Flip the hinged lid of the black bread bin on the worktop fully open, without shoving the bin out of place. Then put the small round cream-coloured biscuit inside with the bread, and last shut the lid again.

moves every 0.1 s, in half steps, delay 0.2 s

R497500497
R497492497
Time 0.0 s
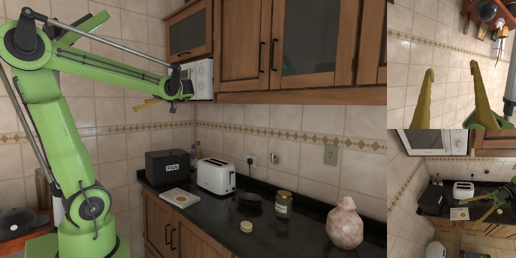C508 R433510512413528540469532410096e380467395

R498478498e538470531
R498460498e539452534
R498452500e538442531
R496458499e540444532
R497472497e539454534
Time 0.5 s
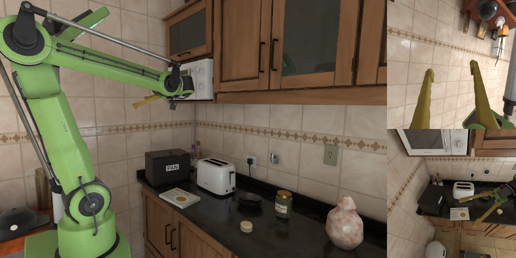C508 R433503512413528540469532410096e379461395

hold
R497496497
hold
hold
hold
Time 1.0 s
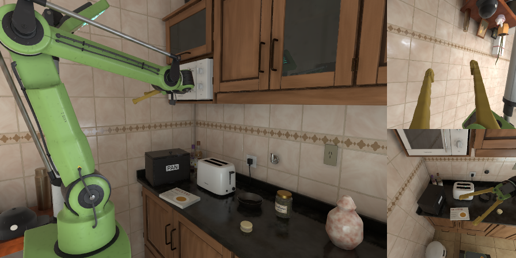C508 R433500512413528540469532410096e379457395

R501506513506498493460
R506518528511494488460
R510530545517490481460
R514538555522488476500
R515542559523488472460
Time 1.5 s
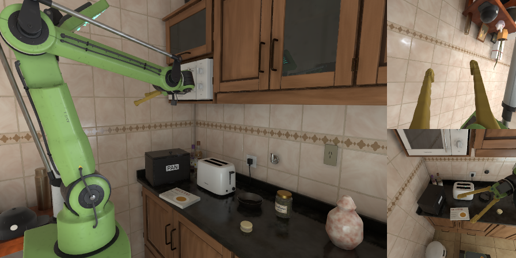C508 R435504518413532539475540412090e385455398

R514544563523490472464
R516544565525488473500
R514544563527488471500
R517544561525488471500
R515542561525490473500
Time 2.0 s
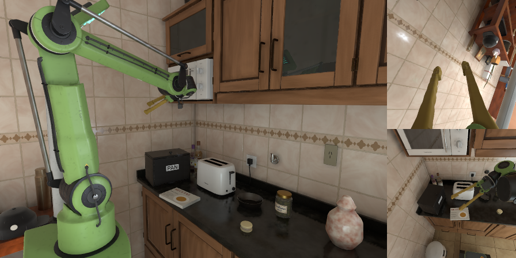C508 R439516535418544537498562421046e397453407

R514542563525490473500
R514544563525488473500
R514544563527488473500
R516544563527488473500
R515542561525488473500
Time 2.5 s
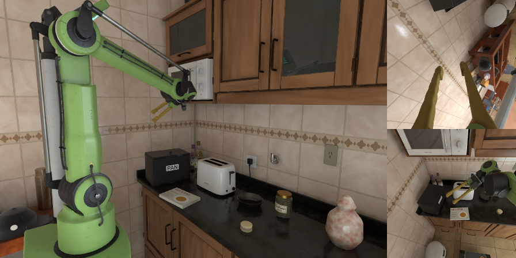C508 R444528552426555539523575438046e406452417

R515542561525488473500
R514542563527488473500
R514544563527488473500
R514542563525488473500
R514544565525488473500
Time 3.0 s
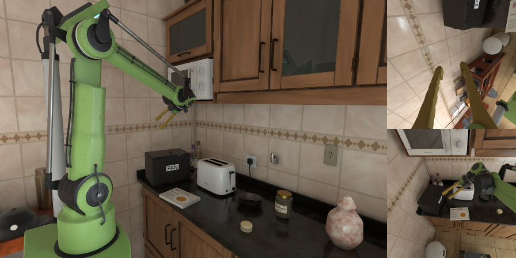C508 R449540568435562544547579460046e413453427

R516544563525488473500
R517542561527488473500
R514544563527488471500
R514544563525488471500
R514544563525488473500
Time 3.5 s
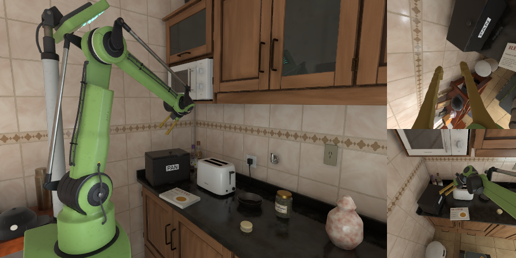C508 R454552585444565551569571485046e419455438

R514544565525488473500
R514544563525488473500
R513542560525488473500
R513544560523488472500
R511546560523488470500
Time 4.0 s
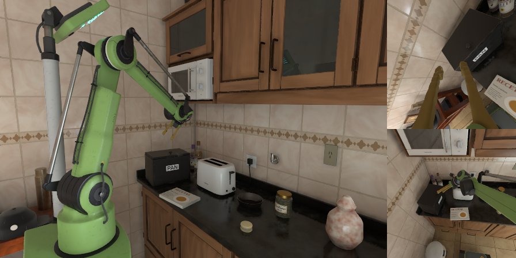C508 R458564602454566560585552508046e424459451

R509546558523488470500
R507546557525488473500
R506548557525486473500
R501550551523488472500
R498550547523488472500
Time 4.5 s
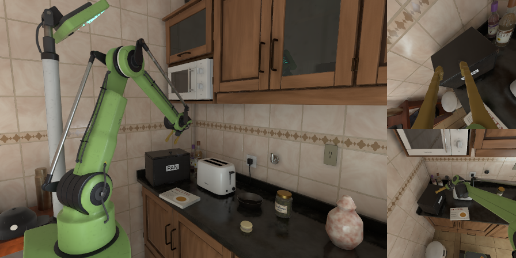C508 R461577618463562569593526527046e429465464

R495548542520488474500
R494538534517490479500
R493526521512494484500
R494512507
hold
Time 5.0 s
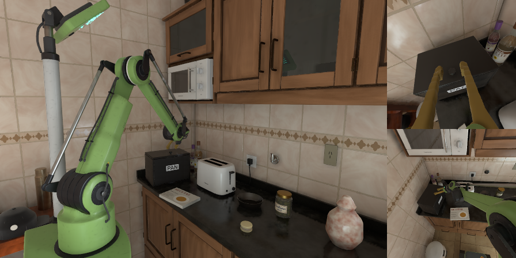C508 R460589628468557575592501538046e432470475

R498498500500500500500
hold
R498500502
R492514508
R484532517500502500467
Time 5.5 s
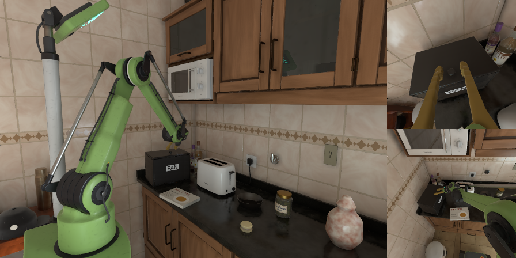C508 R460590628469557576592500538046e432471476

R481540522
R483536519
R491520510
R495506503
hold
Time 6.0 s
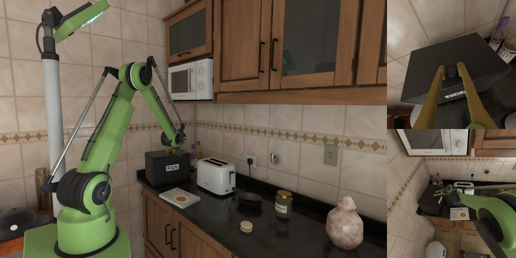C508 R457598633469557576593500537022e433475482

hold
hold
R497498497500500498491
hold
hold
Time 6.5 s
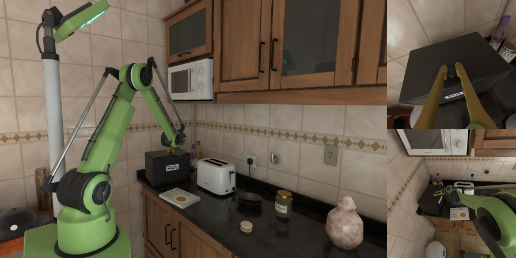C508 R457598633469557576593500537020e433475483

R496474499495500495500
R493450505488500491500
R489430512482500488500
R485424521481500485500
R479422530481500485500
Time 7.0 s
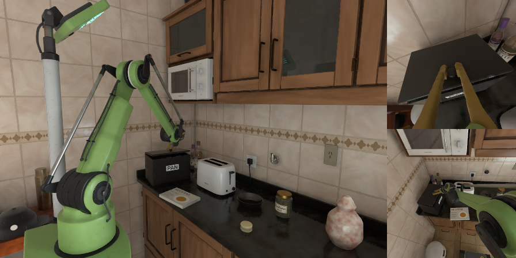C508 R456590635473565571593498538020e429472478

R475424537481498485500
R472434543481498485500
R468438548481498485500
R465446554480498487500
R464452557480498487500
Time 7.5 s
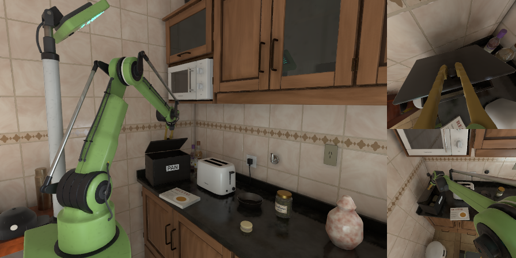C508 R451573645482581556591493540020e423471479

R461458563480498487500
R461466565480498487500
R460470567480498487500
R459478564480498487500
R462488559482496488500
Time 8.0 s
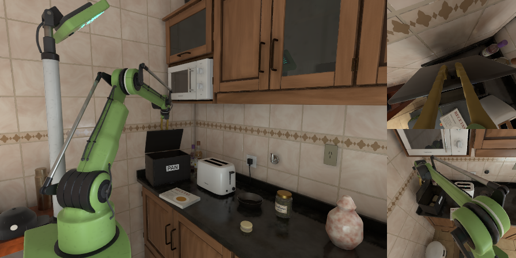C508 R442564662491592538590491543020e419483497

R465496554484496490500
R472500543488498491500
R476500532489498493500
R484496517
R491494504498500498500
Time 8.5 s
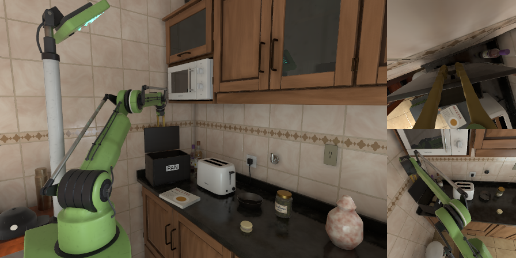C508 R435564676499597523588490547020e416506518

hold
hold
hold
R498498500500500500522
hold
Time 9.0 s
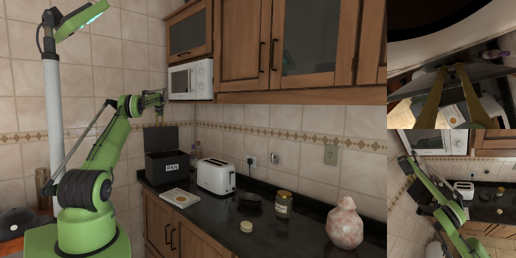C508 R434564677500597522587489547020e415508519

hold
hold
hold
hold
hold
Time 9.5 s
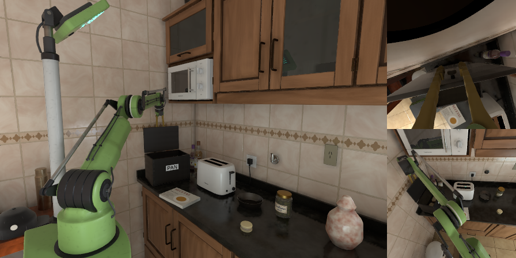C508 R434564677499597522587490547042e415508520

hold
hold
hold
R497496497
hold
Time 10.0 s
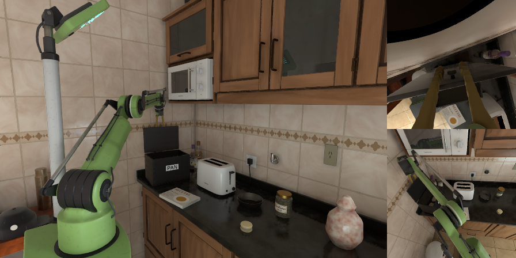C508 R434564677499597522587490547042e415508520

hold
R496496499
hold
hold
R497484497502500500500
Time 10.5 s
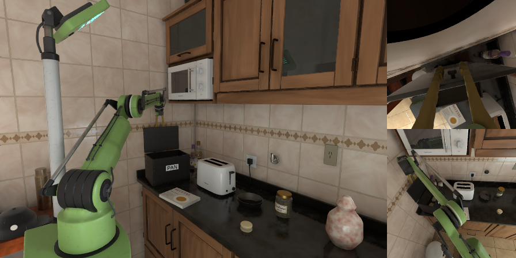C508 R433564677499597522587490547042e415508520

R495460497505500503500
R494432492511502505500
R496414489517504506500
R502424482519512504500
R512446474519524498500
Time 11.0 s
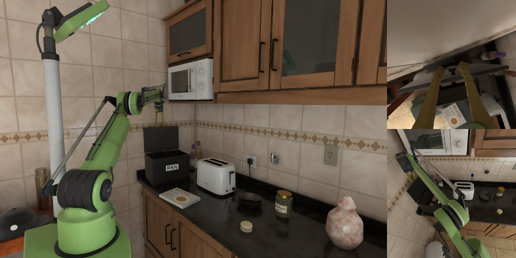C508 R433552676497596529588489545042e415501514

R523470460516530493500
R533484446514532491500
R545492430514534491500
R553500420514536491500
R557508412514536491540
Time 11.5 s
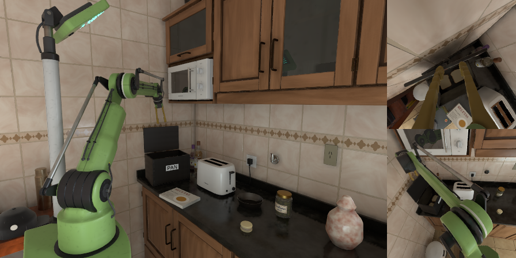C508 R440545664511590542596480519042e413479493

R562514409512536491540
R562518408510536490540
R563522406508534492540
R562526408508534492500
R562528408508534492500
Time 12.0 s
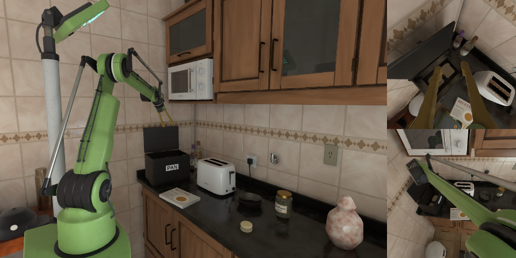C508 R457550640532583546595472485059e412465470

R562532408508534492500
R563534406508536492500
R562534408508536492500
R559536411508534492500
R559536411506534493500
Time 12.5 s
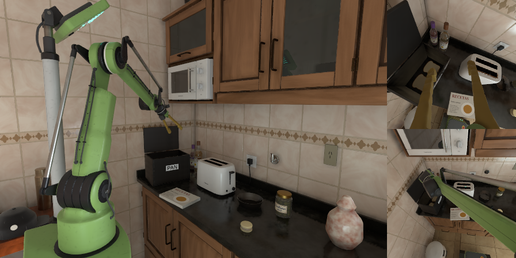C508 R473559616551576541584469455084e412459457

R560540409506536493500
R558542409508536494500
R557540411508536494500
R560542409506536493500
R559544411506536493500
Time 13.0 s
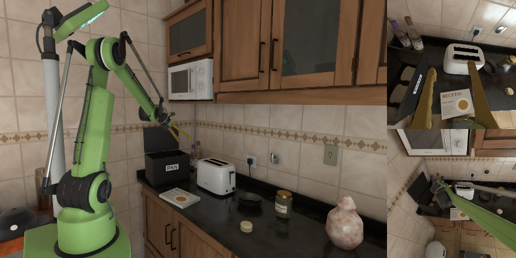C508 R489569592566569529564469430084e413458452

R557544411507538495500
R557542411507538495500
R555542410507536495500
R556544408507536495500
R558544409507538495500
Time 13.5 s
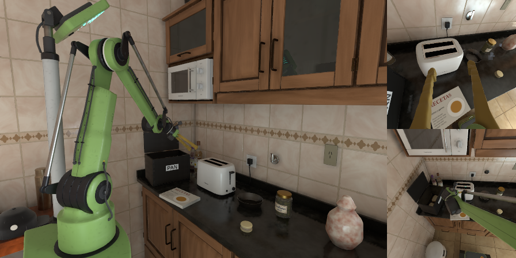C508 R504581569576564511537473411084e417459453

R557544411505538497500
R557544411505536497500
R556542408507536497500
R558544409507536495500
R557544411507536495500
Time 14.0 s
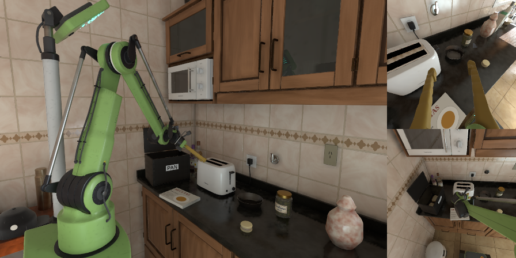C508 R519593544578562491506479402084e424461458

R557544411507536497500
R557544411507536497500
R557548411507536497500
R557548412507536497500
R557548412507536497500
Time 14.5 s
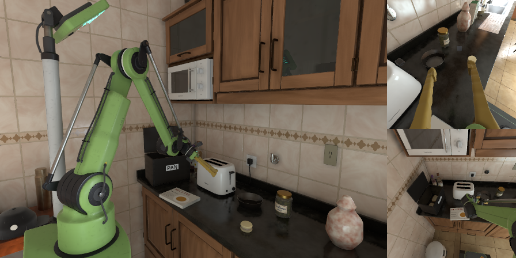C508 R535605521574560471474486404084e435466464

R556552414509536498500
R556556416509536498500
R553560420509536498500
R550566425507536497500
R548570433507536495500
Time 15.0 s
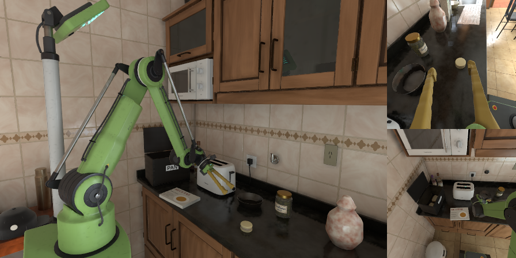C508 R549620498564561453445494417084e452474469

R539564445507532497500
R527550461506526499500
R514530476504516499500
R504512491
hold
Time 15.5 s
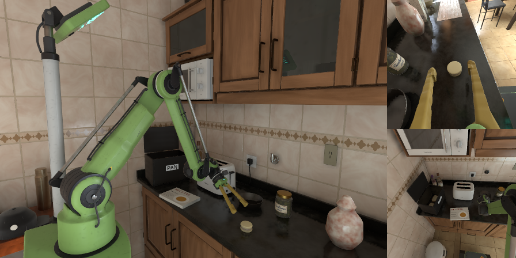C508 R558635486552563442426500433084e467485473

hold
hold
hold
R504512491
R510526484
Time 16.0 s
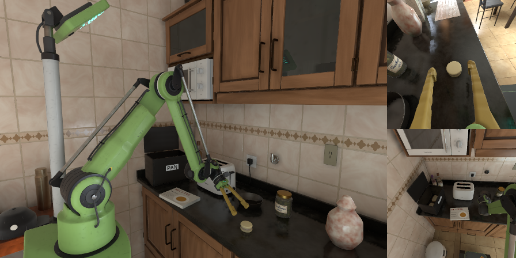C508 R558635486552563442425500433084e467486474

R516538477
R516540475
R518542475
R517542477500500500468
R513538478
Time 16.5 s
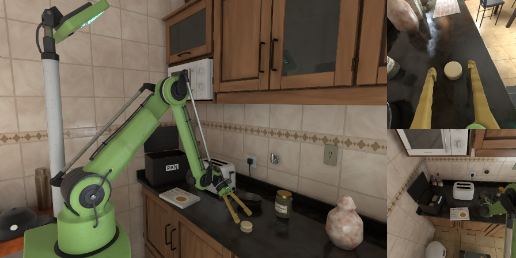C508 R562645481552563442426500433084e475492475

R510528482
R507514489
hold
R498498500
hold
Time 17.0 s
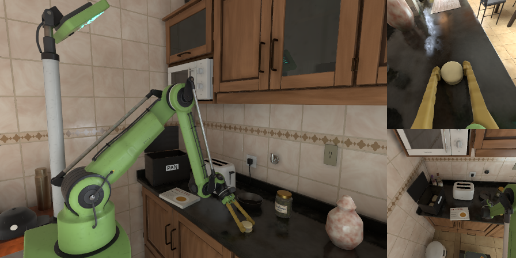C508 R565651477552563442425500433056e480497476

hold
R498498500500500500495
hold
hold
R494480507500492502500
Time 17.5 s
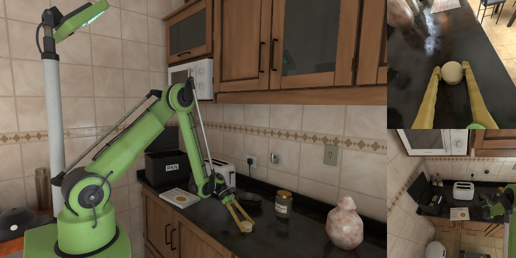C508 R565651477552563442425500433055e480497476

R487460520497484503500
R471446545497476503500
R460442569497472503500
R450446583497470503500
R445452588497472503500
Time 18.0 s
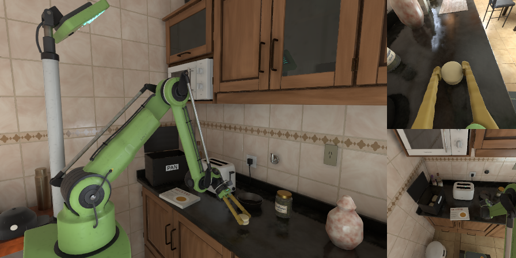C508 R560642486558563449437496423055e470489475

R444458592497472503500
R444460594495472503500
R445462590497474503500
R444464592497474503500
R444466594497474503500
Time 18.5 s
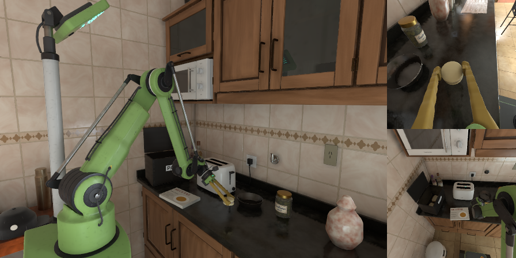C508 R546631510567564463458492410055e454480478

R444466594497472503500
R442464593499472504500
R442464593499472504500
R442464593499470504500
R444464594499470504500
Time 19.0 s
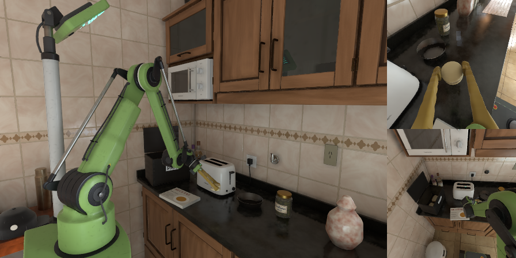C508 R532622535572565478481488403055e440475478

R442464593499470506500
R442464593499470506500
R442464593499470506500
R442462591499470506500
R442462591498470508500
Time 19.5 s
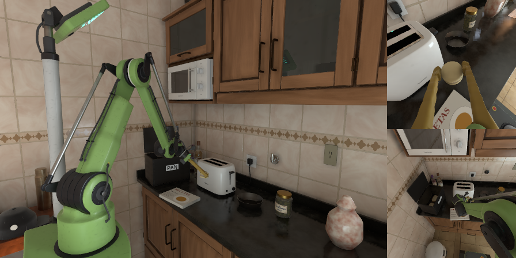C508 R517613560572569495507485401055e430471477

R442462593498470508500
R442462593500470508500
R440464593500472510500
R440464593500472510500
R442466593500474510500
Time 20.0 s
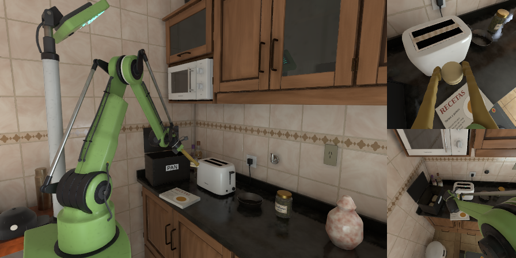C508 R502604585566574512533485407055e423469475

R440468593499474512500
R440470593499474512500
R440472593499474512500
R440474593497474512500
R439478595497474514500
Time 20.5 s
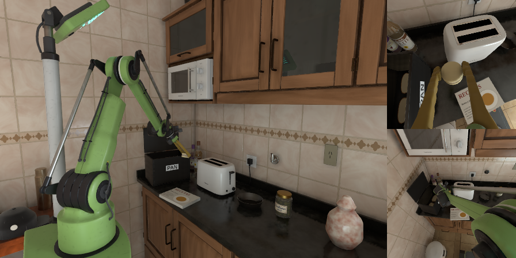C508 R487596609554581524555488417055e420470478

R437482596498476516500
R439488595498476516500
R437492594496476518500
R440500593496476518500
R443506588496476516500
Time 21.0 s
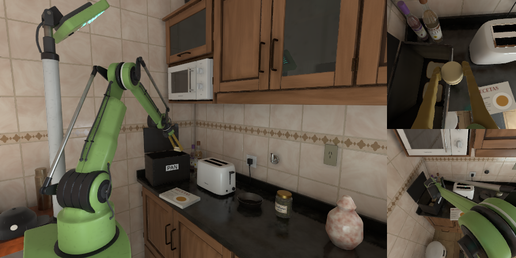C508 R471592635537588530573493432055e419476488

R456508568497478514500
R469508546497484512500
R484504523
R494500507
hold
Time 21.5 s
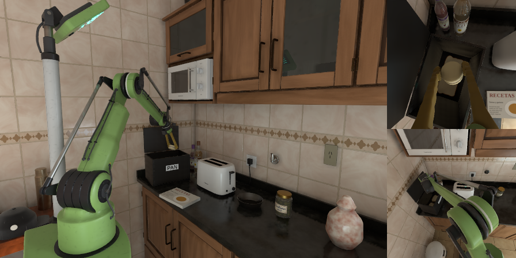C508 R461594651522592532583500444055e419484498

hold
hold
hold
R500520500
R503548505
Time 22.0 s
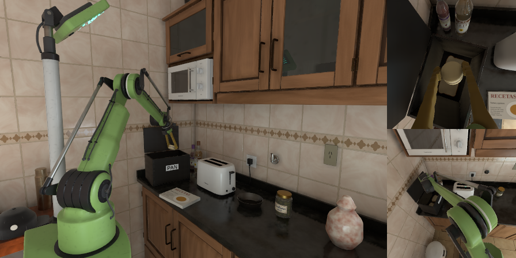C508 R461594651522592532583500444055e419484498

R506576510
R508592508
R510604509
R510606510
R510604510
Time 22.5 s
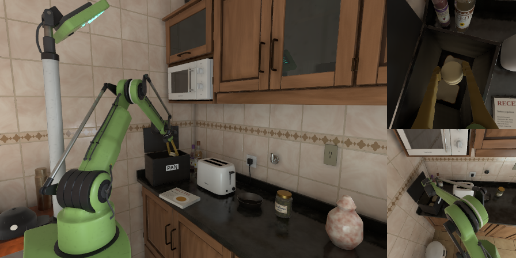C508 R463615653522592533583500444055e422493506

R508596508
R506584508
R505570507
R503554505
R502540502500500500517
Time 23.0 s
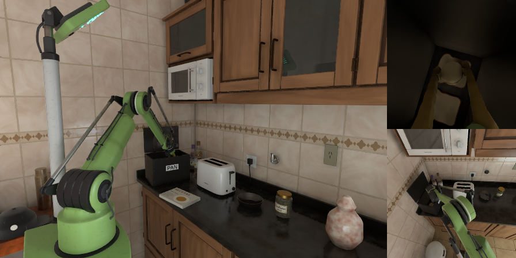C508 R466639656522592532583500444055e425506517

R500520502
hold
hold
hold
hold
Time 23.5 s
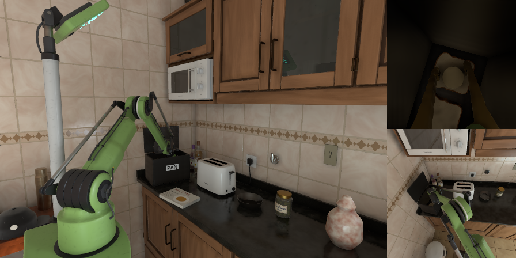C508 R467645656522592532583500444071e425510519

hold
hold
R497474495
R494446492
R491414488
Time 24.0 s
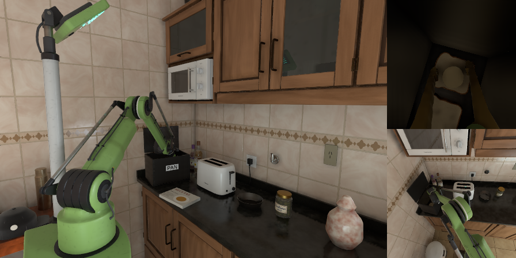C508 R466643656522592532583500444072e425509518

R489396487
R489386485
R489384483
R489384485502494498500
R486386489505488497470
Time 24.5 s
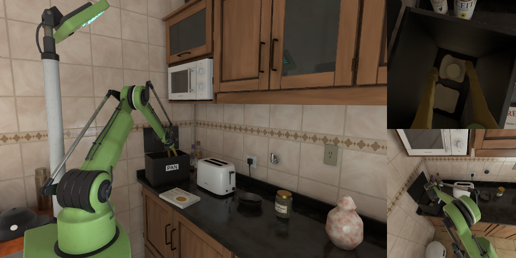C508 R464618653522592532583500444072e422494508

R480390497508478494500
R475394509510470492500
R470398514512464492500
R467400517510462492500
R465400517508460492500
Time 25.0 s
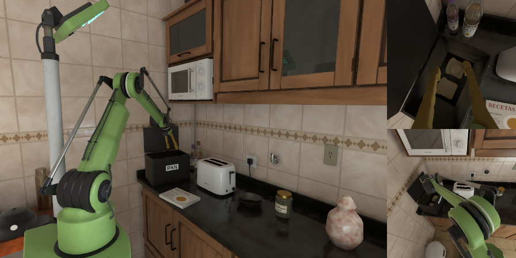C508 R459590653518589542593499463052e419481494

R465398517506460493500
R468400513503460495500
R468400515501460494500
R463406520497462495500
R457412525495462497500
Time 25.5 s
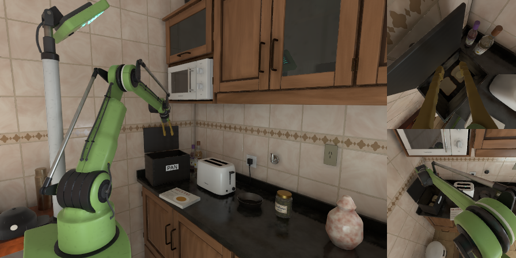C508 R451564658507587549600493498042e418475487

R453426536493462496500
R447440543491462494500
R443466551489464493500
R443490551489466493500
R456512541489472493500
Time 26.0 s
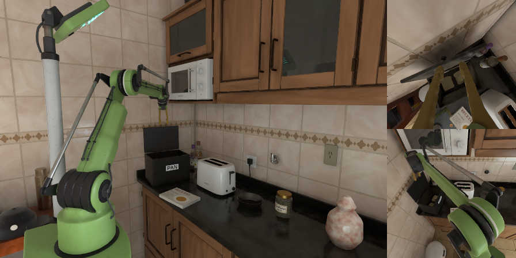C508 R439546668495591542594490532042e417484498

R469520528493482496500
R483514512496490499500
hold
hold
hold
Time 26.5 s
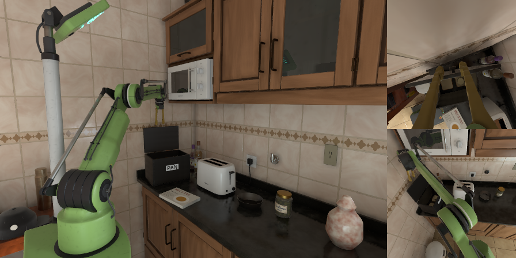C508 R433549675492593535588490546042e416495509

R500518502495500497500
R502538502489500493500
R501554506486500491500
R501554504486500491471
R502548502489500493500
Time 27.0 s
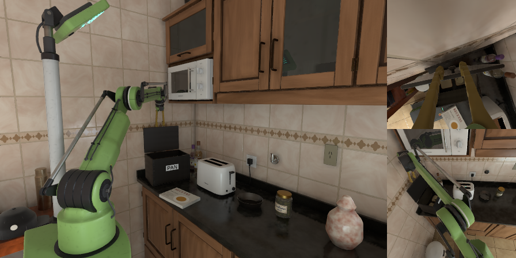C508 R433556676496596529588490547042e416500514

R502540502
R500520500
hold
R496498499
hold
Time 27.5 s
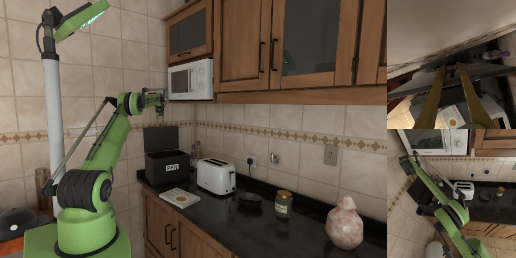C508 R434564676498597525587489548020e415505517

hold
hold
R508492483503502503500
R516490465511502507500
R526490449517502508490
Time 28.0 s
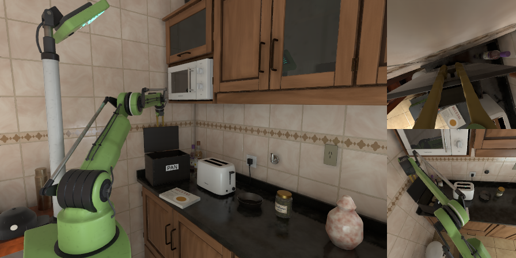C508 R435564676498597525587490547020e416503516

R529492443518502510500
R533498438518502510500
R536506430518504512500
R536512430520504513500
R536520432520502513500
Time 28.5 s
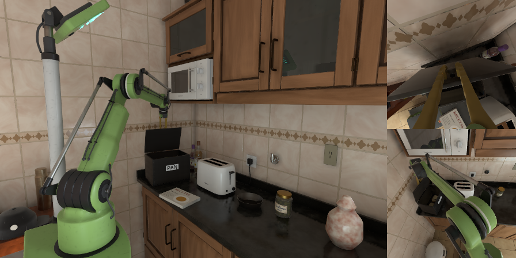C508 R443565660490590542589490544020e419480494

R534528434520502513500
R533536438520502513500
R530542441520502513500
R529550447519502515500
R525556452519502515500
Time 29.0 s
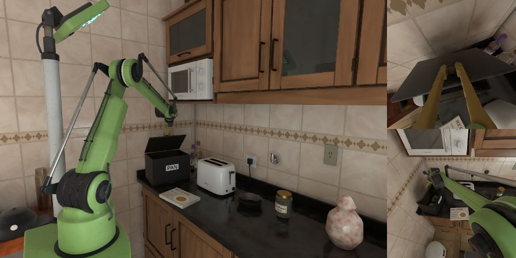C508 R451574644480578559591493540020e423470478

R522564458519502515500
R518566467518502512500
R512564476516500512500
R507556485512500509500
R504546493510500509500
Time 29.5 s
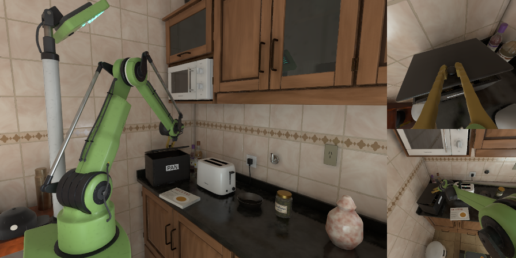C508 R457591634472563573592498538020e430472479

R501532496505500505500
R498516500502500502500
hold
hold
R495500503500500500530
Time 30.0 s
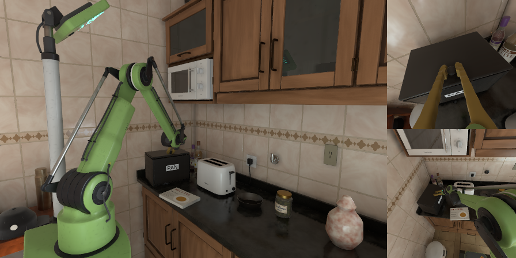C508 R457598633469557576593500538020e433475482

hold
hold
R495500503
hold
hold
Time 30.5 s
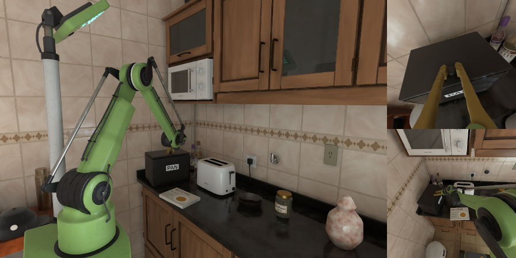C508 R457598633469557576593500538020e433475482

hold
R498498500
hold
hold
R498494498
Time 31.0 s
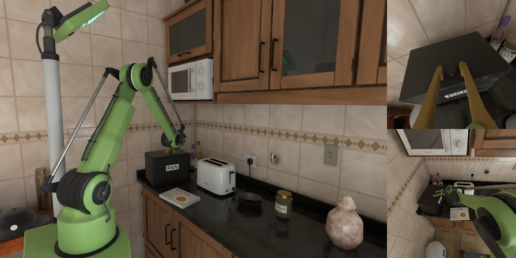C508 R457598633469557576593500538049e433475483

R503478488
R508460475
R516436458
R520420449500500500540
R521414445
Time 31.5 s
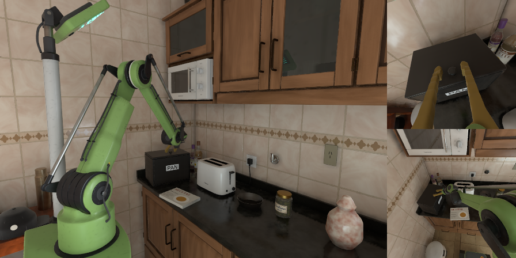C508 R459591629469557576593500538050e432471476

R518418447
R516434458
R509454471
R503476486
R499490494
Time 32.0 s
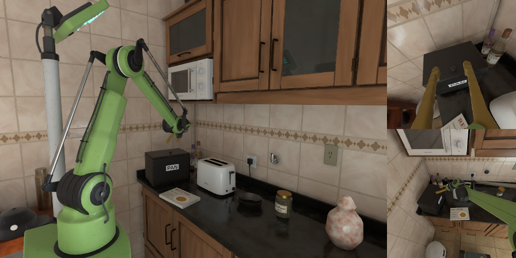C508 R464573617469558576593500538072e427462460

hold
R498498500
hold
hold
hold
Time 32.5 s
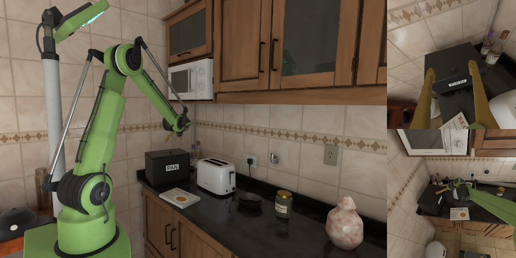C508 R464572616469557576593500538090e427462459

hold
hold
hold
hold
hold
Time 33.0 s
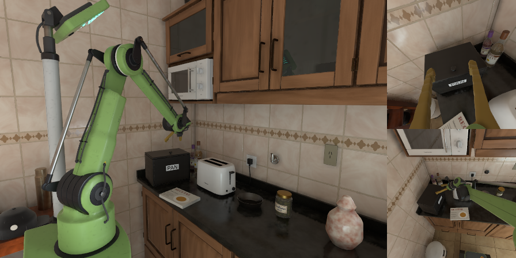C508 R464572616469557576593500538090e427462459

hold
hold
hold
hold
hold
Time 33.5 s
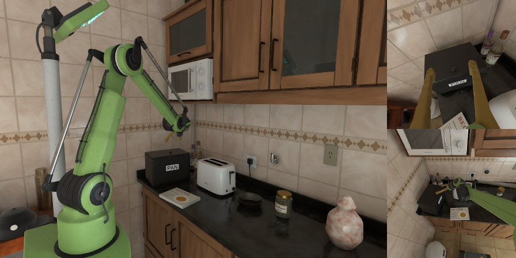C508 R464572616469557576593500538090e427462459

done
